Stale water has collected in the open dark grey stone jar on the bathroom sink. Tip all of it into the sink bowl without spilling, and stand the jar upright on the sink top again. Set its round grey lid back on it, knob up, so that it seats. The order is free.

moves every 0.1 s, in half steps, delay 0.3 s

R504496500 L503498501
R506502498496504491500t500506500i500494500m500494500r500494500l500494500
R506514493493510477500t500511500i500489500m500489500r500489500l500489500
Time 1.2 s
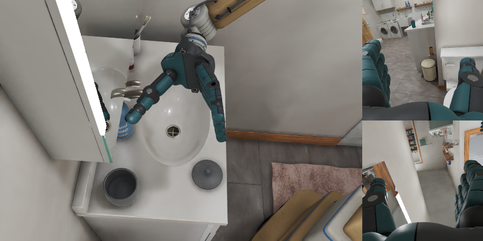C558 R503646342482507402596477481156t500404681i543593684m514593684r486593684l457593684e584600429 L608675161402507480481516597157t500597680i543407683m514407683r486407683l457407683e731664233

R506520493490514470500t500511500i500489500m500489500r500489500l500489500 L504496499
R506522493488514466500t500510499i500491500m500491500r500491500l500491500
R505522491488514466500t500504501i500499500m500499500r500499500l500499500
R504520490490512465500t500499499i500499499m500499499r500499499l500499499
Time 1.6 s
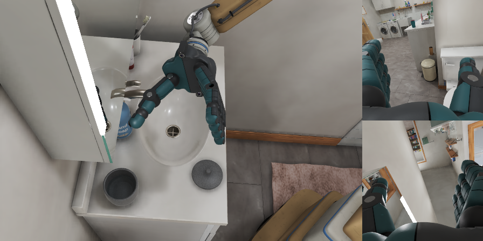C558 R503649341477505403590463476145t500413681i543583684m514583684r486583684l457583684e586604430 L608675161402507480481516597157t500597680i543407683m514407683r486407683l457407683e731664233

R503522492490512465500t500499500i500501500m500501500r500501500l500501500
R503522492491514467500t500509502i500496501m500496501r500496501l500496501
R503522492491514467500t500501499i500498500m500498500r500498500l500498500
R503520492490512465500t500502500i500499500m500499500r500499500l500499500
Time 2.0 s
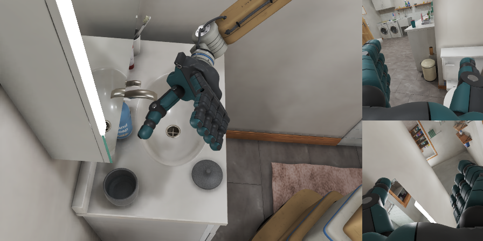C558 R503655339468504405574438473139t500416681i543581684m514581684r486581684l457581684e590610430 L608674160402507480481516597157t500597680i543407683m514407683r486407683l457407683e731664232

R503520492490512465500t500509502i500496501m500496501r500496501l500496501
R501522493491512467500t500499500i500501500m500501500r500501500l500501500
R501522493491512467500t500507501i500497500m500497500r500497500l500497500
R503520490490514465500t500496498i500502499m500502499r500502499l500502499
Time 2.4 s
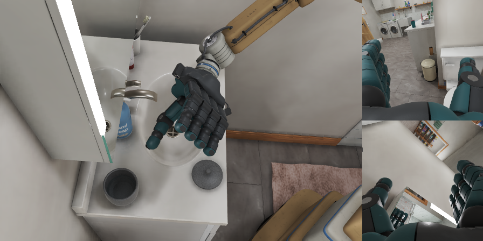C558 R503661337460507408551419472133t500419682i543578684m514578684r486578684l457578684e593614430 L608674160402507480481516597157t500597680i543407683m514407683r486407683l457407683e731664232

R503520490490514465500t500501500i500500499m500500499r500500499l500500499
R503522492491514467500t500495498i500502499m500502499r500502499l500502499
R501522493491514467500
R501520491491514467500i500501500m500501500r500501500l500501500
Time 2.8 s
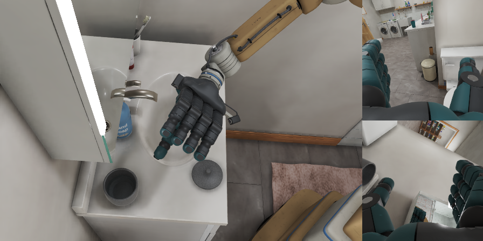C558 R502666335453511412525407475130t500421682i543578684m514578684r486578684l457578684e596618429 L608674160402507480481516597157t500597680i543407683m514407683r486407683l457407683e731664232

R501520491489516468500
R501518493489516468500
R501518493489516468500
R500518494489518468500
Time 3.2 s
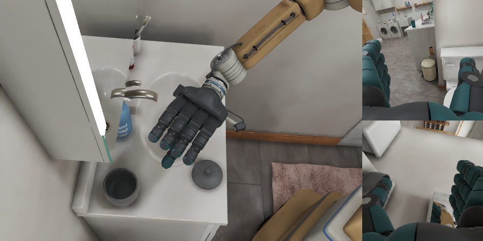C558 R501672333447517417498402482134t500418681i543579683m514579683r486579683l457579683e598622428 L608674160402507480481516597157t500597680i543407683m514407683r486407683l457407683e731664233

R500516494487518468500
R500516494488518470500
R501514493488520470500
R500514496486522471500
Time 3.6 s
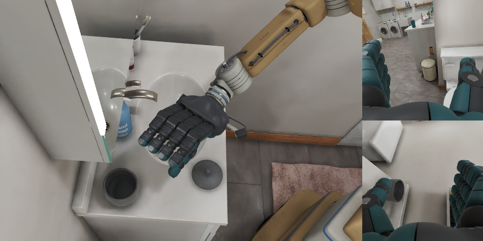C558 R501677332441523423472404493135t500418680i543579684m514579684r486579684l457579684e600626427 L608674160402507480481516597157t500597680i543407683m514407683r486407683l457407683e731664233

R501512497487522473500
R501510497485522474500
R501510497485522474500
R499508498486524476500
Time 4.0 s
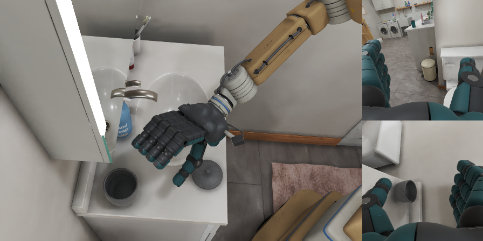C558 R499682331435529430452413509135t500418680i543579684m514579684r486579684l457579684e601631425 L608674160402507480481516597157t500597680i543407683m514407683r486407683l457407683e731664233

R500504500484524476500
R500504500484526476500
R498506501484526476500
R498506501483526479500
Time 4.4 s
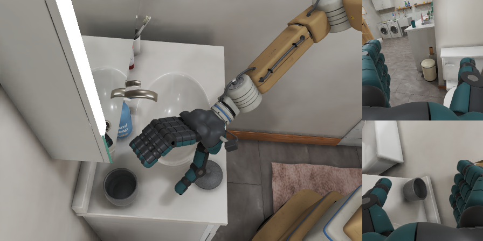C558 R498685330429535439439426529135t500418680i543579684m514579684r486579684l457579684e603635423 L608674160402507480481516597157t500597680i543407683m514407683r486407683l457407683e731664233

R497504499483526479500
R496504500483528479500
R496504500484528481500
R496502500483528483500
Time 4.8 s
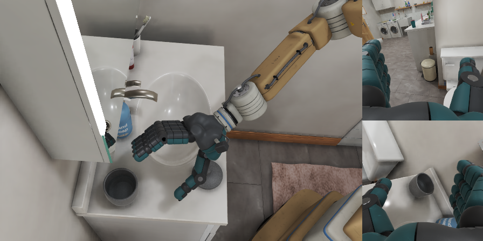C558 R497688330424540449435443550135t500418680i543579684m514579684r486579684l457579684e603639420 L608674160402507480481516597157t500597680i543407683m514407683r486407683l457407683e731664233

R496502501483528483500
R496502501482528481500
R496502500483528483500
R496502500483528483500
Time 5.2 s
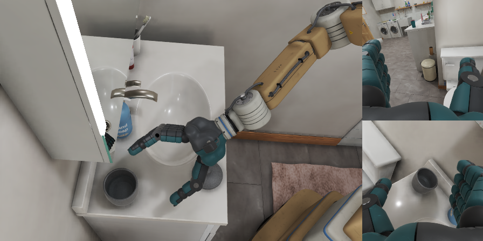C558 R495689330420545460442460571135t500418680i543579684m514579684r486579684l457579684e603644415 L608674160402507480481516597157t500597680i543407683m514407683r486407683l457407683e731664233

R496500500483530483500
R496500500483530483500
R496502500481530486500
R496502500483530485500
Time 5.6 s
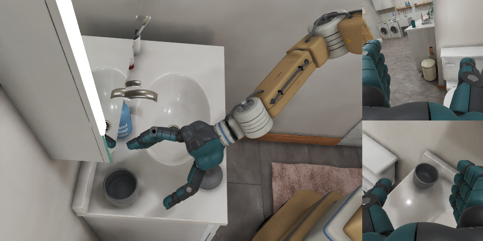C558 R493691330419551471455478587135t500418680i543579684m514579684r486579684l457579684e602648410 L608674160402507480481516597157t500597680i543407683m514407683r486407683l457407683e731664233

R495502498484528487500
R496500495487524488500
R499500498492516490500
hold
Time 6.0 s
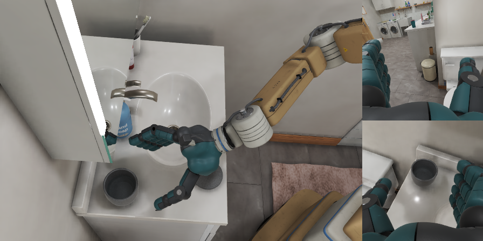C558 R492692330420557482474495596135t500418680i543579684m514579684r486579684l457579684e599651404 L608674160402507480481516597157t500597680i543407683m514407683r486407683l457407683e731664233

R503496501500502500500
hold
hold
R494508500t500506500i500494500m500494500r500494500l500494500
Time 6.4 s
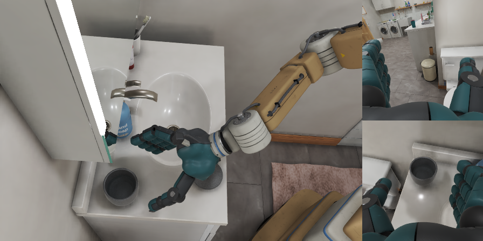C558 R491693330421560485482500598135t500418680i543579684m514579684r486579684l457579684e598652402 L608674160402507480481516597157t500597680i543407683m514407683r486407683l457407683e732664233

R478526500t500512500i500488500m500488500r500488500l500488500
R464538497t500512500i500488500m500488500r500488500l500488500
R460540497t500511500i500488500m500488500r500488500l500488500
R459540495t500511500i500488500m500488500r500488500l500488500
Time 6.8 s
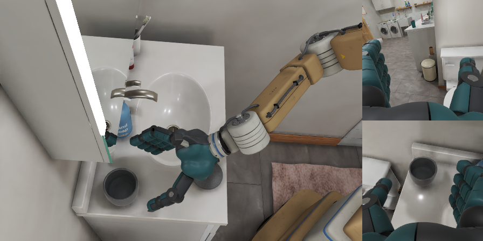C558 R489696330421560485482499598126t500422681i543574684m514574684r486574684l457574684e597654399 L608674160402507480481516597157t500597680i543407683m514407683r486407683l457407683e731664233

R459538495t500512500i500488500m500488500r500488500l500488500
R462530496t500512500i500488500m500488500r500488500l500488500
R468522496t500511500i500488500m500488500r500488500l500488500
R474516495t500512500i500495500m500495500r500495500l500495500
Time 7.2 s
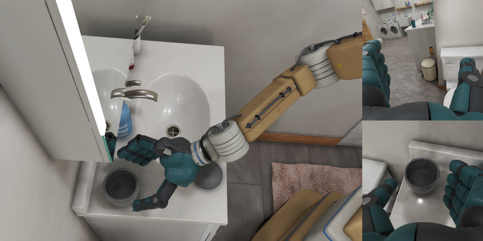C558 R479705329421560485481500598100t500434681i543559684m514559684r486559684l457559684e594656392 L608674160402507480481516597157t500597680i543407683m514407683r486407683l457407683e731664233

R481512497t500510500i500495500m500499500r500495500l500495500
R490508497t500504500i500498500m500498500r500498500l500498500
R496506501t500512500i500494500m500494500r500494500l500494500
Rt500521498i500491499m500490499r500491499l500491499
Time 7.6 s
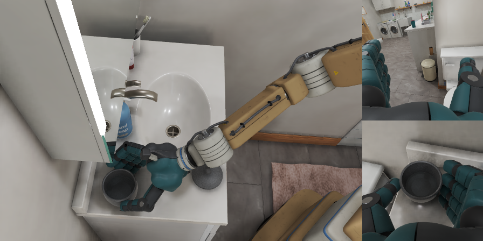C558 R473709328421559485481500598084t500442680i543552684m514552684r486552684l457552684e590656386 L608674160402507480481516597157t500597680i543407683m514407683r486407683l457407683e732664233

Rt500523497i500490499m500489499r500490499l500490499
Rt500524497i500489499m500489499r500489499l500489499
hold
Rm500489499
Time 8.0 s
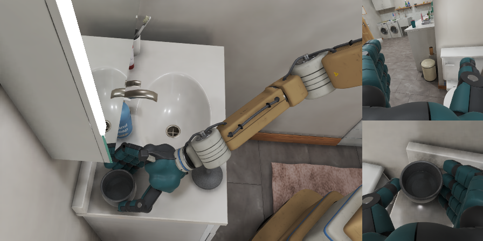C558 R472710327421559485481500598082t500443680i543551684m514551684r486551684l457551684e590657386 L608675160402507480481516597157t500597680i543407683m514407683r486407683l457407683e731664233

hold
hold
R499498503
R501492504
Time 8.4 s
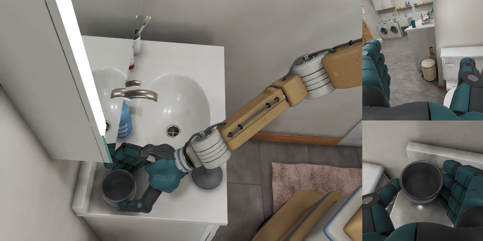C558 R472710327421559485481500598082t500443680i543551684m514551684r486551684l457551684e590657386 L608675160402507480481516597157t500597680i543407683m514407683r486407683l457407683e731664233

R510478504
R525462507500500500500
R546454518
R564456535500502500500
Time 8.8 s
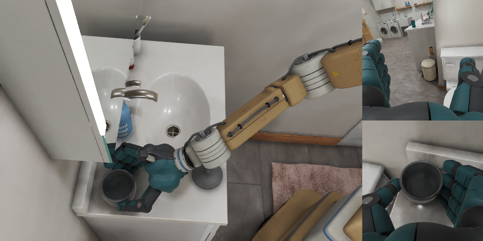C558 R473709328421560486482500598082t500443680i543551684m514551684r486551684l457551684e590656387 L608675160402507480481516597157t500597680i543407683m514407683r486407683l457407683e731664233

R567466559500504500500
R561476577501504502500
R555484588505502502500
R551486589511502500500
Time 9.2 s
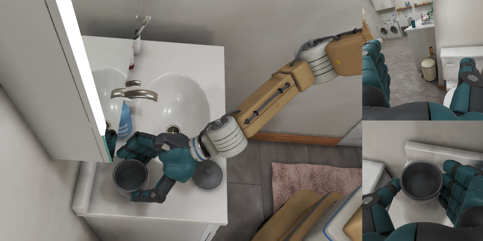C558 R484701335421560487483500599082t500443680i543551684m514551684r486551684l457551684e596652400 L608674161402507480481516597157t500597680i543407683m514407683r486407683l457407683e732664233

R549488590515502500500
R549490590520500501500
R549492586522500500500
R545492581520502501500
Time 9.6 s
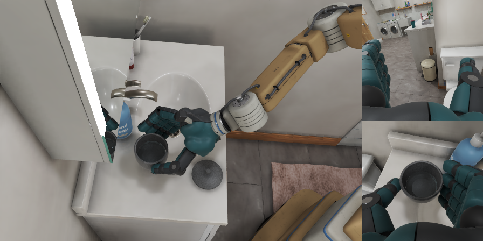C558 R495699355421561492485493599082t500443680i543551684m514551684r486551684l457551684e603641418 L608674161402507480481516597157t500597680i543407683m514407683r486407683l457407683e731664233

R540494572519502499500
R536494563518500497500
R532494554516500496500
R528496547514500497500
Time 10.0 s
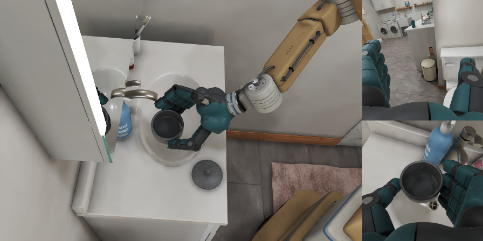C558 R505698372421562502485479597082t500443680i543551684m514551684r486551684l457551684e608628429 L608674161402507480481516597157t500597680i543407683m514407683r486407683l457407683e731664232

R522496539510500498500
R519494531510500498500
R514494518516500496500 L504498500
R507494508520498492500
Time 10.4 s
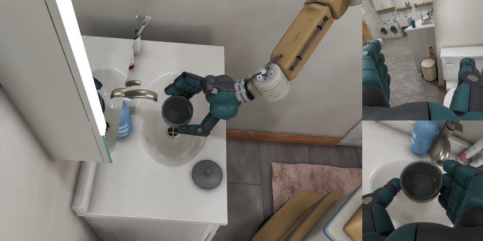C558 R511698383423564507484470594082t500443680i543551684m514551684r486551684l457551684e609620434 L608674160402507480481516597157t500597680i543407683m514407683r486407683l457407683e731664232

R502494499525498488500
R501494497530498484500
R500494496530498479500
R501492497529500475500
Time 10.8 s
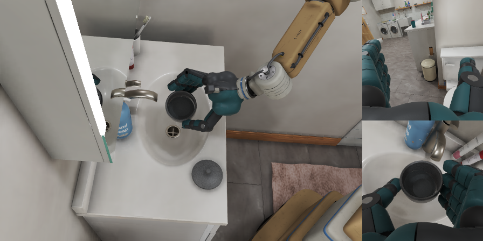C558 R512698386427566516480457588082t500443680i543551684m514551684r486551684l457551684e607620434 L608675161402507480481516597157t500597680i543407683m514407683r486407683l457407683e731664232

R501492497525500477500
R501494497523500478500
R502494499522502478500
R501494497520502481500
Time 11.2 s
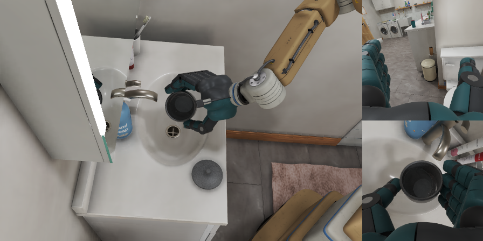C558 R512698385439573530471444577082t500443680i543551684m514551684r486551684l457551684e601626428 L608675161402507480481516597157t500597680i543407683m514407683r486407683l457407683e731664233

R501494497524498484500
R503494497525496488500
R502494499526496490500
R501496497527496491500
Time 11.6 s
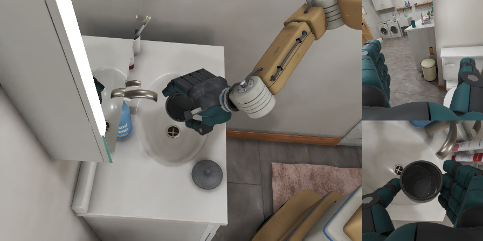C558 R512698385450575542461437567082t500443680i543551684m514551684r486551684l457551684e596634420 L608675161402507480481516597157t500597680i543407683m514407683r486407683l457407683e732664233

R503496497529496491500
R503496497529496491500
R504496499527496491500
R504498499527496491500
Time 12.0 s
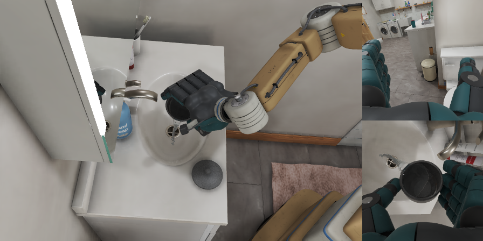C558 R511698385454569555453428551082t500443680i543551684m514551684r486551684l457551684e596645410 L608675161402507480481516597157t500597680i543407683m514407683r486407683l457407683e732664233

R503496497527496491500
R503496497527494493500
R504496499527494493500
R504498499529496493500
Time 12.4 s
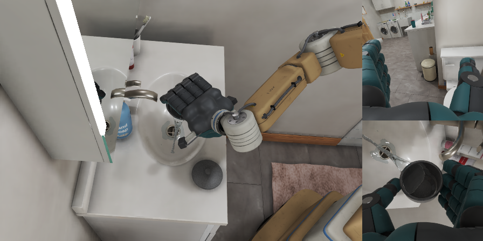C558 R511698385457560567446423535082t500443680i543551684m514551684r486551684l457551684e598654399 L608675161402507480481516597157t500597680i543407683m514407683r486407683l457407683e732664233

R504498499529496493500
R504498499529494493500
R504498499531494492500
R504498499533494491500
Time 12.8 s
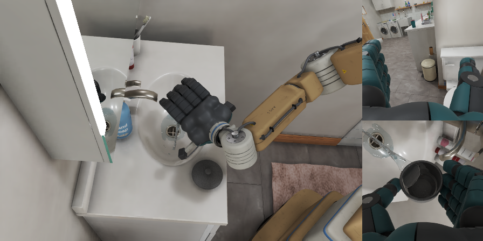C558 R511698385458548577440422516082t500443680i543551684m514551684r486551684l457551684e600660389 L608675161402507480481516597157t500597680i543407683m514407683r486407683l457407683e732664233

R503498497532494494500
R504498499530494494500
R504498499526496494500
R504498499520496496500
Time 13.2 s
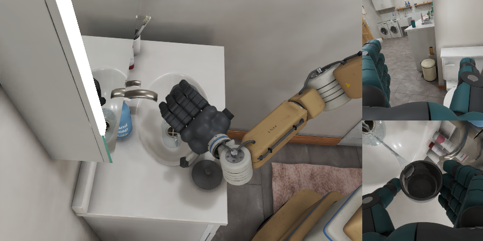C558 R511699385457531585435425494082t500443680i543551684m514551684r486551684l457551684e603665380 L608675160402507480481516597157t500597680i543407683m514407683r486407683l457407683e732664233

R502498499510498498500
R503496501
R503494501500500500500
hold
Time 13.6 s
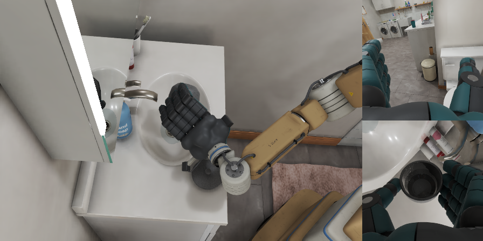C558 R511699384455520587432429481082t500443680i543551684m514551684r486551684l457551684e604666376 L608675160402507480481516597157t500597680i543407683m514407683r486407683l457407683e732664233

hold
hold
hold
hold
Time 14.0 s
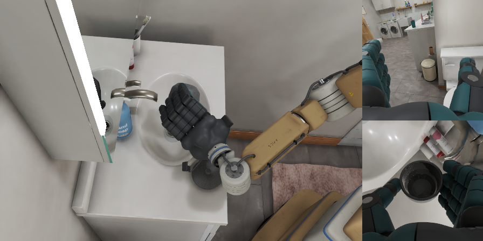C558 R511699384455520587432429481082t500443680i543551684m514551684r486551684l457551684e604666376 L608675161402507480481516597157t500597680i543407683m514407683r486407683l457407683e732664233

R505492502
hold
hold
hold
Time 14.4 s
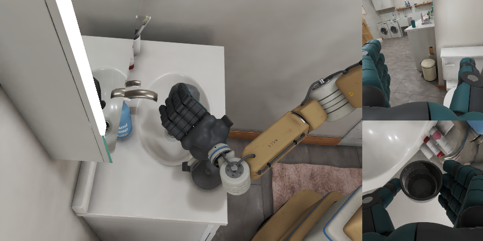C558 R512699384455520587432429482082t500443680i543551684m514551684r486551684l457551684e604666376 L608675160402507480481516597157t500597680i543407683m514407683r486407683l457407683e732664233

R502494499486502503500
R503492501471506507500
R501490502465506510500
R503492501465506510500
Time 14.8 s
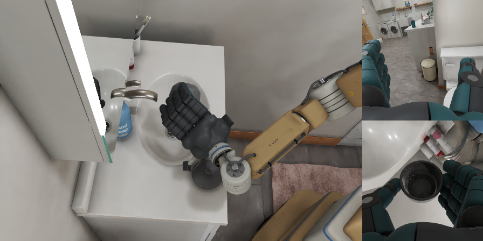C558 R512698384456523587433428485082t500443680i543551684m514551684r486551684l457551684e604666377 L608675160402507480481516597157t500597680i543407683m514407683r486407683l457407683e732664233

R503492501465504510500
R503492501465504510500
R501492497465504510500
R501492493465504510500
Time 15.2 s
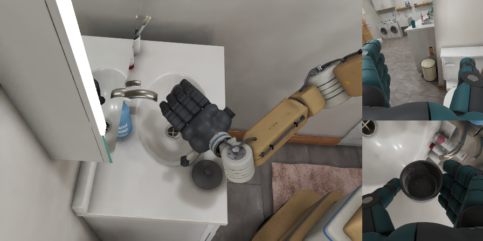C558 R512698384456543579438422508082t500443680i543551684m514551684r486551684l457551684e602662387 L608675161402507480481516597157t500597680i543407683m514407683r486407683l457407683e732664233

R500492489465504510500
R500492485466504512500
R499492481466504512500
R500492478466504512500
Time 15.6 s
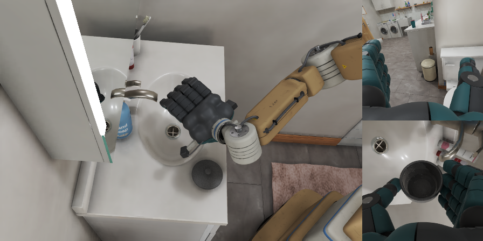C558 R511698383455559567445423531082t500443680i543551684m514551684r486551684l457551684e599655397 L608675161402507480481516597157t500597680i543407683m514407683r486407683l457407683e732664233

R499492470466504512500
R498492462466502512500
R495490455466502512500
R495492450466502512500
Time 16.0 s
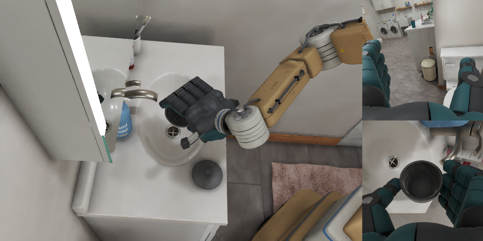C558 R511697377451570551453429553082t500443680i543551684m514551684r486551684l457551684e597649406 L608675161402507480481516597157t500597680i543407683m514407683r486407683l457407683e732664233

R494494448468500517500
R495496450471496525500
R498496451474496526500
R500498452473496524500
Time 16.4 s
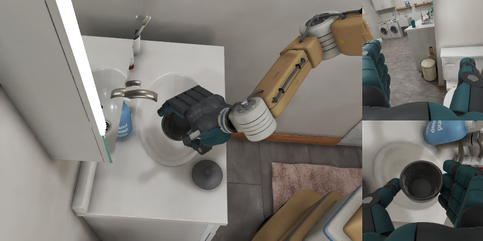C558 R509697366444576533461440570082t500443680i543551684m514551684r486551684l457551684e597646409 L608675160402507480481516597157t500597680i543407683m514407683r486407683l457407683e731664233

R497498449470498523500
R497500449467498520500
R494502448466498518500
R494504448465500516500
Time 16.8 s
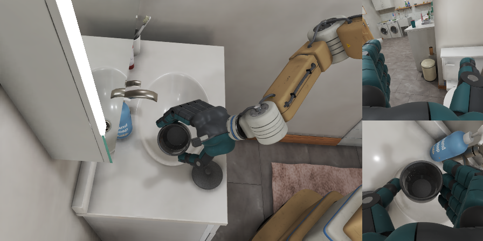C558 R507697355430569517470450581082t500443680i543551684m514551684r486551684l457551684e605650409 L608675161402507480481516597157t500597680i543407683m514407683r486407683l457407683e732664233

R495504446466502512500
R495504446464502508500
R494508448463502504500
R495512450464502502500
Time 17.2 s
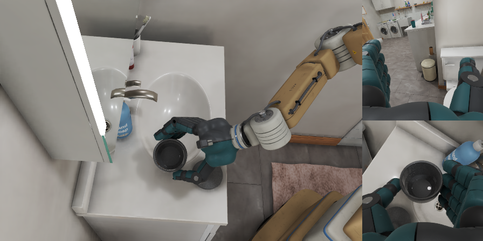C558 R505699343423563500475470592082t500443680i543551684m514551684r486551684l457551684e610655405 L608675161402507480481516597157t500597680i543407683m514407683r486407683l457407683e731664233

R497518456470502499500
R498524462478500498500
R499530477487500499500
R501530487
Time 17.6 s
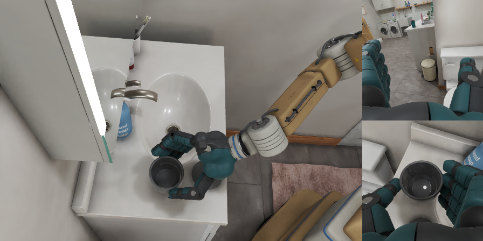C558 R503702332422560486478494597082t500443680i543551684m514551684r486551684l457551684e612658401 L608675160402507480481516597157t500597680i543407683m514407683r486407683l457407683e731664233

R502522495
R502512499
R503504501
hold
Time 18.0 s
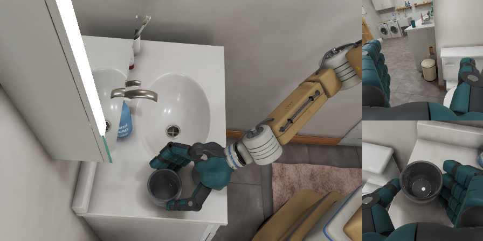C558 R503709328422560482478500598082t500443680i543551684m514551684r486551684l457551684e614661396 L608675160402507480481516597157t500597680i543407683m514407683r486407683l457407683e732664233

R503502503
hold
Rt500517499i500492499m500492499r500492499l500492499
Rt500506500i500497500m500497500r500497500l500497500
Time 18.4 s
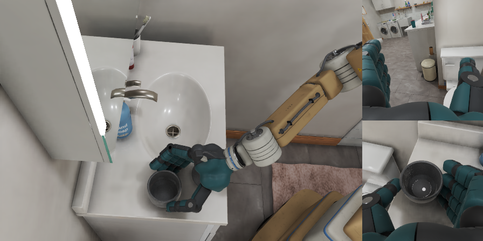C558 R503710328422559482478500597082t500443680i543551684m514551684r486551684l457551684e614661396 L608675160402507480481516597157t500597680i543407683m514407683r486407683l457407683e731664233

Rt500499500i500501500m500501500r500501500l500501500
Rt500499500i500501500m500501500r500501500l500501500
R503500501t500498500i500502500m500502500r500502500l500502500
Rt500498500i500502500m500502500r500502500l500502500
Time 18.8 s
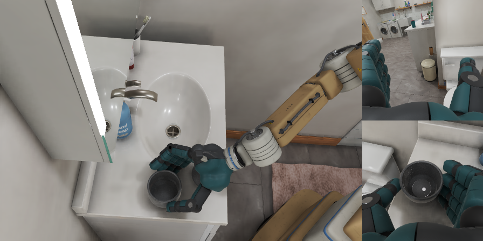C558 R503710328422559482478500597084t500442680i543552684m514552684r486552684l457552684e614661396 L608675160402507480481516597157t500597680i543407683m514407683r486407683l457407683e731664233

Rt500495500i500507500m500507500r500507500l500507500
Rt500488500i500511500m500514500r500511500l500511500
R503496503t500488500i500513500m500515500r500513500l500513500
R512486504501500497500t500492500i500509500m500510500r500509500l500509500
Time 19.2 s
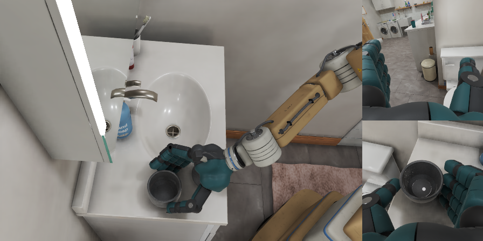C558 R503710328422560482478500598089t500440680i543555684m514555684r486555684l457555684e614661396 L608675160402507480481516597157t500597680i543407683m514407683r486407683l457407683e731664233

R522472506501500493500m500505500
R527462509502500484500t500499500m500501500
R532456509506500478500
R533454508507500475500
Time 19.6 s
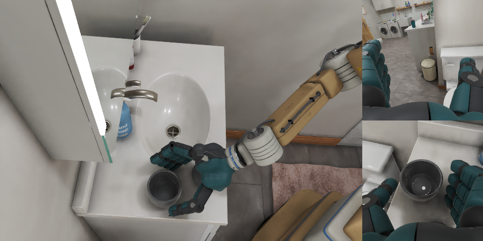C558 R505708329423562483478500598111t500430680i543567684m514567684r486567684l457567684e614660398 L608675160402507480481516597157t500597680i543407683m514407683r486407683l457407683e731664233

R533456508505500474500
R531460507506500476500
R526464507505500481500
R517476504502500488500
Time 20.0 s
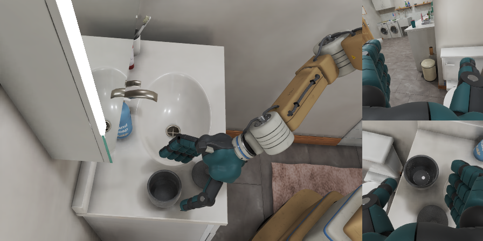C558 R512699331435575485478500598111t500430680i543567684m514567684r486567684l457567684e606653405 L608675160402507480481516597157t500597680i543407683m514407683r486407683l457407683e731664233

R507490501
hold
hold
R512502508506490489500t500503500i500498500m500498500r500498500l500498500
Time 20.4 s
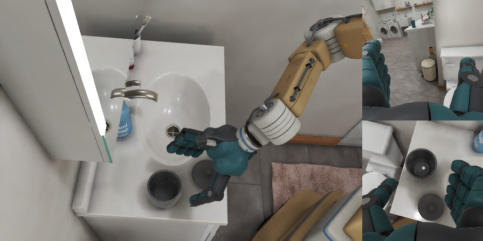C558 R516695331442580487478500598111t500430680i543567684m514567684r486567684l457567684e600648408 L608675160402507480481516597157t500597680i543407683m514407683r486407683l457407683e731664233

R521508515513480478500t500509500i500492500m500492500r500492500l500492500
R523510519514476475500t500512500i500489500m500489500r500489500l500489500
R523512519513476473500t500512500i500489500m500489500r500489500l500489500
R523512519513478473500t500512500i500489500m500489500r500489500l500489500
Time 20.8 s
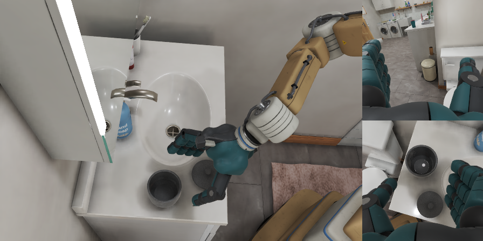C558 R518696333450585487471498596107t500432680i543565684m514565684r486565684l457565684e596644411 L608675160402507480481516597157t500597680i543407683m514407683r486407683l457407683e731664233

R525510518513478473500t500512500i500488500m500488500r500488500l500488500
R525510518515476472500t500512500i500488500m500488500r500488500l500488500
R525510518516476474500t500512500i500488500m500488500r500488500l500488500
R524510516514478475500t500512500i500488500m500488500r500488500l500488500
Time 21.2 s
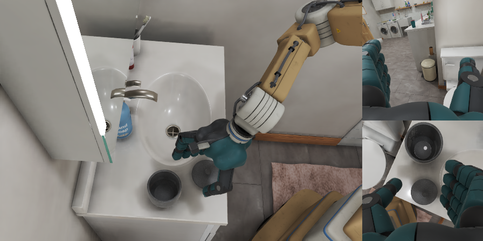C558 R523700337469594488454496589081t500444680i543551684m514551684r486551684l457551684e589637413 L608675161402507480481516597157t500597680i543407683m514407683r486407683l457407683e731664233

R524512516513478473500t500512500i500488500m500488500r500488500l500488500
R523510514512480476500t500512500i500494500m500494500r500494500l500494500
R520508511511482480500t500505500i500494500m500494500r500494500l500494500
R514502507508490488500t500505500
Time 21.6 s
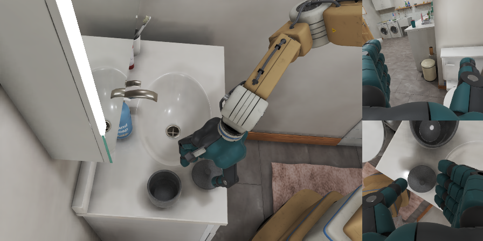C558 R528703341490599495439498579055t500456680i543537684m514537684r486537684l457537684e585637409 L608675161402507480481516597157t500597680i543407683m514407683r486407683l457407683e732664233

Rt500502499i500498499m500498499r500498499l500498499
R503496501500500500500t500507499i500497499m500497499r500497499l500497499
Rt500501500i500499500m500499500r500499500l500499500
Rt500505499i500498500m500498500r500498500l500498500
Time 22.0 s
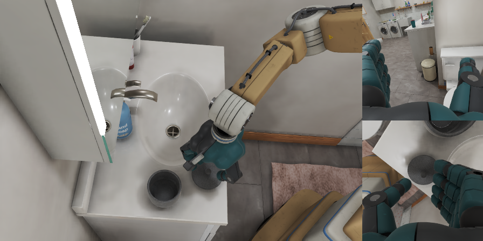C558 R531705342500600500432500573044t500462680i543532684m514532684r486532684l457532684e583639406 L608675160402507480481516597157t500597680i543407683m514407683r486407683l457407683e732664233

R502500499t500501500
R499514498t500507500i500495500m500495500r500495500l500495500
R499526496t500505501
R499530498i500495500m500495500r500495500l500495500
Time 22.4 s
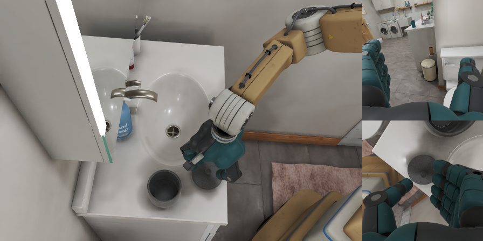C558 R531705342500600500432500573038t500466680i543530683m514530683r486530683l457530683e583639406 L608675161402507480481516597157t500597680i543407683m514407683r486407683l457407683e732664233

R499528498t500504500i500495500m500495500r500495500l500495500
R502522499t500505500
R503514501t500504499i500499500m500499500r500499500l500499500
R504506500t500502500i500499500m500499500r500499500l500499500
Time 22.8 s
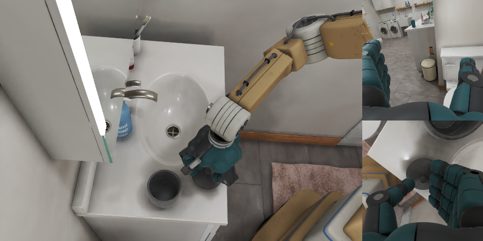C558 R530712342501600500432501573028t500470680i543525683m514525683r486525683l457525683e586644402 L608675160402507480481516597157t500597680i543407683m514407683r486407683l457407683e732664233

Rt500503499i500499500m500499500r500499500l500499500
Rt500507498i500497499m500497499r500497499l500497499
R503496501t500510497i500495499m500495499r500495499l500495499
Rt500505502i500496501m500496501r500496501l500496501
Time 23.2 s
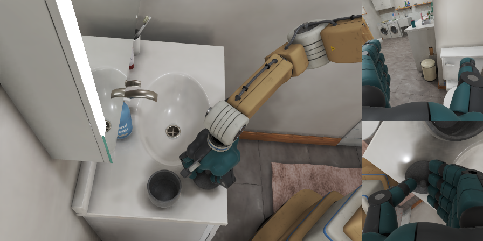C558 R530714342500600500432500573023t500474680i543523683m514523683r486523683l457523683e587646401 L608675161402507480481516597157t500597680i543407683m514407683r486407683l457407683e732664233

Rt500506501i500495500m500495500r500495500l500495500
Rt500506501i500495500m500495500r500495500l500495500
Rt500508499i500493498m500493498r500493498l500493498
Rt500508499i500493498m500493498r500493498l500493498
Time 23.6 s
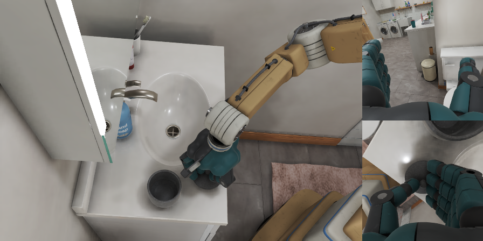C558 R530714342500600500432500573012t500480680i543518683m514518683r486518683l457518683e587646401 L608675161402507480481516597157t500597680i543407683m514407683r486407683l457407683e732664233

Rt500508499i500493498m500493498r500493498l500493498
Rt500508499i500493498m500493498r500493498l500493498
Rt500510498i500493498m500493498r500493498l500493498
Rt500512496i500492497m500492497r500492497l500492497
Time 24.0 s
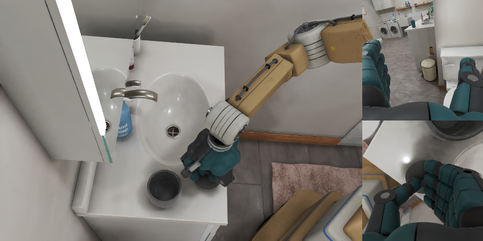C558 R530714342500600500432500573004t500483681i543513682m514513682r486513682l457513682e587646401 L608675160402507480481516597157t500597680i543407683m514407683r486407683l457407683e732664233

Rt500514494i500492496m500492496r500492496l500492496
Ri500492496m500492496r500492496l500492496
hold
hold
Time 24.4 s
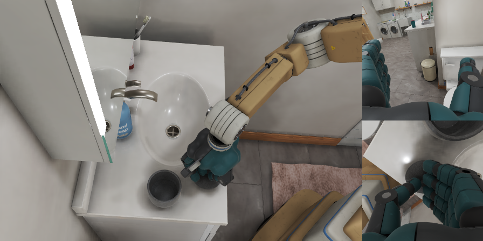C558 R530714342500600499432501573001t500484681i543511682m514511682r486511682l457511682e587646402 L608675160402507480481516597157t500597680i543407683m514407683r486407683l457407683e731664233

R503496501
R503492501i500495499m500495499r500495499l500495499
R502484499
R499476498
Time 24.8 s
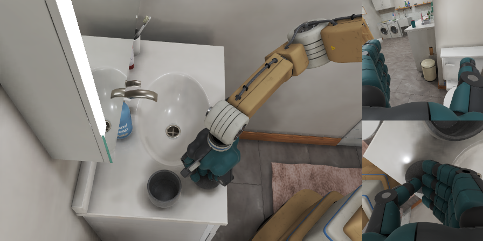C558 R530714342500600500432501573000t500484681i543510681m514510681r486510681l457510681e587646402 L608675160402507480481516597157t500597680i543407683m514407683r486407683l457407683e731664233

R497464497i500494498m500494498r500494498
R495452498503500501500t500513494i500493497m500493497r500493497l500493497
R492440497t500512495i500492496m500492496r500492496l500492496
R487434494
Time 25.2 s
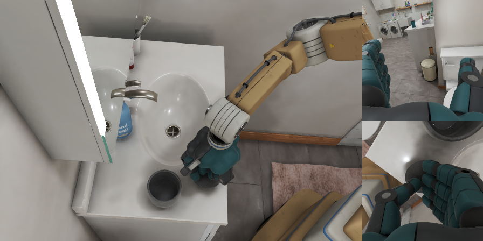C558 R529710342500600500432500574001t500484681i543510682m514510682r486510682l457510682e585643403 L608675161402507480481516597157t500597680i543407683m514407683r486407683l457407683e732664233

R474436489
R459446484500500500500
R451466479
R447484480
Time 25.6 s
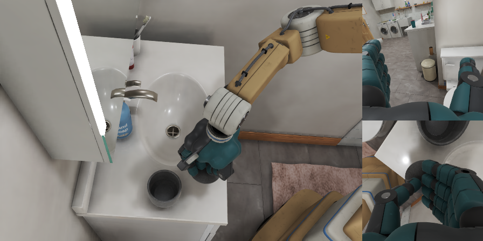C558 R525697340499600501432499573000t500483681i543509681m514509681r486509681l457509681e577636403 L608675161402507480481516597157t500597680i543407683m514407683r486407683l457407683e732664233

R449494481
R459494484
R478494489
hold
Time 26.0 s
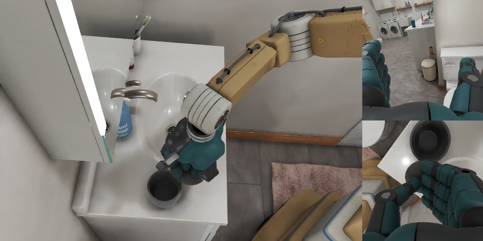C558 R513693336500600501432500573000t500483681i543509681m514509681r486509681l457509681e570636394 L608675160402507480481516597157t500597680i543407683m514407683r486407683l457407683e732664233

R504496500
hold
R500496500
R490496491
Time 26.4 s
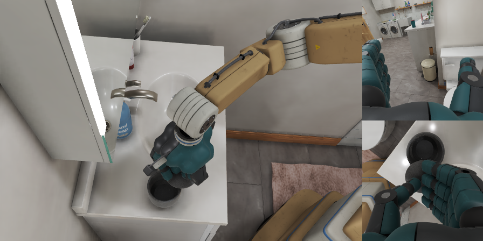C558 R510693334500600501432499573000t500483681i543509681m514509681r486509681l457509681e569636391 L608675161402507480481516597157t500597680i543407683m514407683r486407683l457407683e732664233

R479496480
R472494474
R472494473
R472496474501500502500
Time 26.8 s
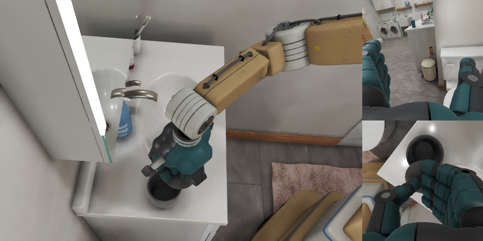C558 R507693332500600501432499573000t500483681i543509681m514509681r486509681l457509681e567637388 L608675161402507480481516597157t500597680i543407683m514407683r486407683l457407683e732664233

R477500479
R486504486
R495508493
hold
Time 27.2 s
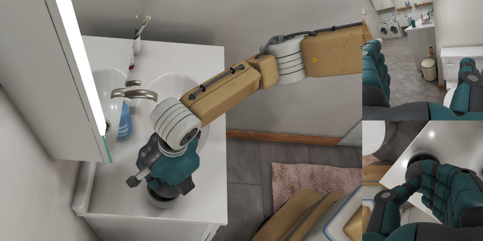C558 R500693327500600501432499573000t500483681i543509681m514509681r486509681l457509681e564638379 L608675160402507480481516597157t500597680i543407683m514407683r486407683l457407683e732664233

hold
hold
hold
R502502499
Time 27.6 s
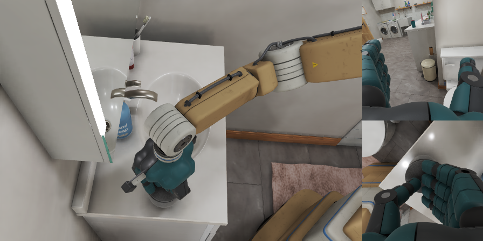C558 R499695326499600501432499573000t500483681i543509681m514509681r486509681l457509681e564639377 L608675161402507480481516597157t500597680i543407683m514407683r486407683l457407683e732664233

R502508499
R503510501
R503508501
hold
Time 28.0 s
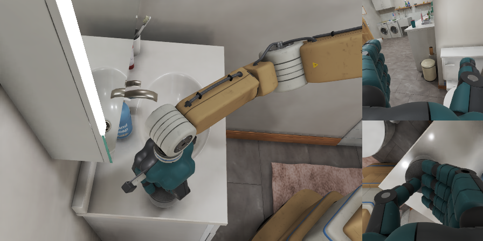C558 R499696326499600501432499573000t500483681i543509681m514509681r486509681l457509681e564639376 L608675160402507480481516597157t500597680i543407683m514407683r486407683l457407683e732664233

R504498500
hold
hold
Rt500506498i500499500m500499500r500499500l500499500
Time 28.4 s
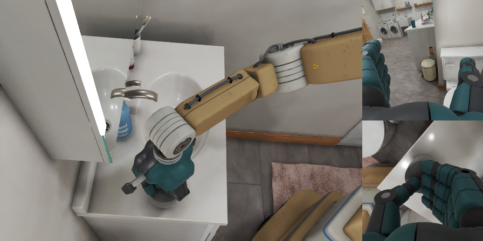C558 R499698326499600501432499573000t500483681i543509681m514509681r486509681l457509681e564640376 L608674161402507480481516597157t500597680i543407683m514407683r486407683l457407683e732664233

Rt500499500i500500501m500500501r500500501l500500501
R504496500i500501500m500501500r500501500l500501500
Rt500498499i500501499m500501499r500501499l500501499
Rt500498500i500502499m500502499r500502499l500502499
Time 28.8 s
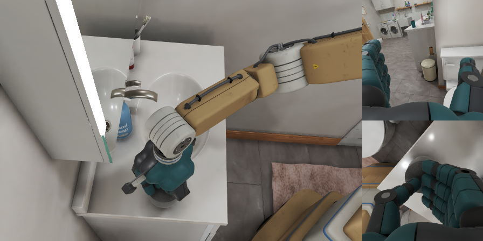C558 R499698326499600501432499573002t500482681i543510682m514510682r486510682l457510682e564640376 L608675161402507480481516597157t500597680i543407683m514407683r486407683l457407683e732664233

R503494501t500497500i500503500m500503500r500503500l500503500
R504482500t500491500i500510501m500510501r500510501l500510501
R504466500499500503500t500487500i500516502m500517502r500517502l500516502
R510452503498500512500t500483499i500520501m500522501r500522501l500520501
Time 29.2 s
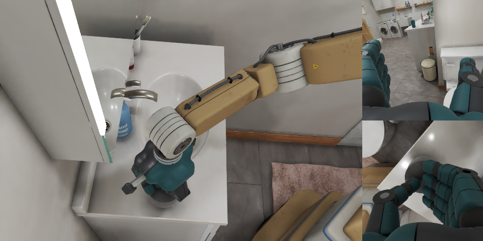C558 R499698326499600501432499573006t500480681i543512681m514512681r486512681l457512681e564640376 L608675161402507480481516597157t500597680i543407683m514407683r486407683l457407683e732664233

R517446506496500521500t500482499i500521501m500522501r500522501l500521501
R531446507494500528500t500480500i500519501m500519501r500519501l500519501
R540450510493500531500t500480499i500520500m500520500r500520500l500520500
R546460512492500529500t500484500i500513500m500513500r500513500l500513500
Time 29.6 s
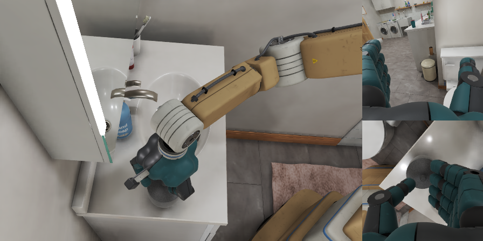C558 R500689326491600499432494574040t500466681i543532683m514532683r486532683l457532683e565638384 L608675160402507480481516597157t500597680i543407683m514407683r486407683l457407683e732664233

R548466511491500527500
R547472509493500525500i500503500m500503500r500503500l500503500
R542474507494498522500
R535478507495498519500
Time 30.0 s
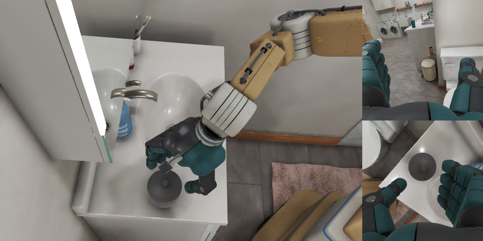C558 R509680328468595495435482574076t500449681i543550683m514550683r486550683l457550683e573633401 L608674161402507480481516597157t500597680i543407683m514407683r486407683l457407683e732664233

R530482505497500514500
R519488503499500507500
hold
hold
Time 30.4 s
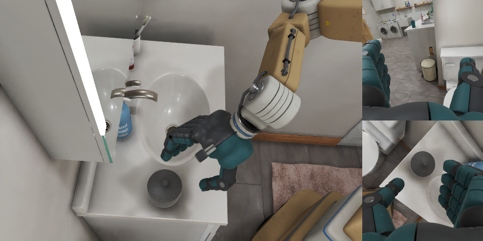C558 R517676330454588491438475575079t500446681i543551683m514551683r486551683l457551683e579630411 L608674161402507480481516597157t500597680i543407683m514407683r486407683l457407683e732664233

hold
hold
hold
hold
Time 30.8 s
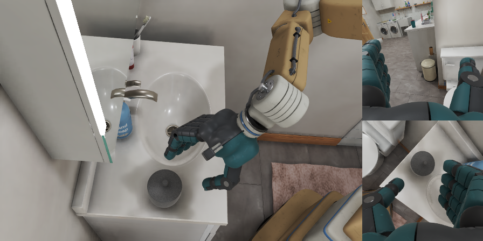C558 R517676330454588491438475575079t500446681i543551683m514551683r486551683l457551683e579629411 L608675160402507480481516597157t500597680i543407683m514407683r486407683l457407683e731664233

hold
hold
hold
hold
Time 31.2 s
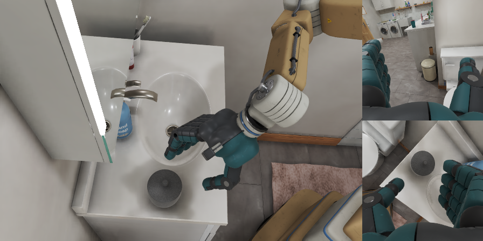C558 R517675330454588491438475575079t500446681i543551683m514551683r486551683l457551683e579629411 L608675161402507480481516597157t500597680i543407683m514407683r486407683l457407683e732664233

hold
hold
hold
hold
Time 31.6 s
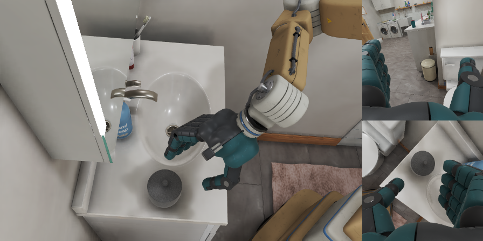C558 R517676330454588491438475575079t500446681i543551683m514551683r486551683l457551683e579629411 L608675161402507480481516597157t500597680i543407683m514407683r486407683l457407683e732664233

hold
hold
hold
hold
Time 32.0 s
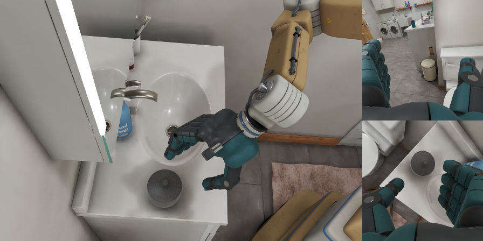C558 R517676330454588491438475575079t500446681i543551683m514551683r486551683l457551683e579629411 L608675161402507480481516597157t500597680i543407683m514407683r486407683l457407683e732664233

done
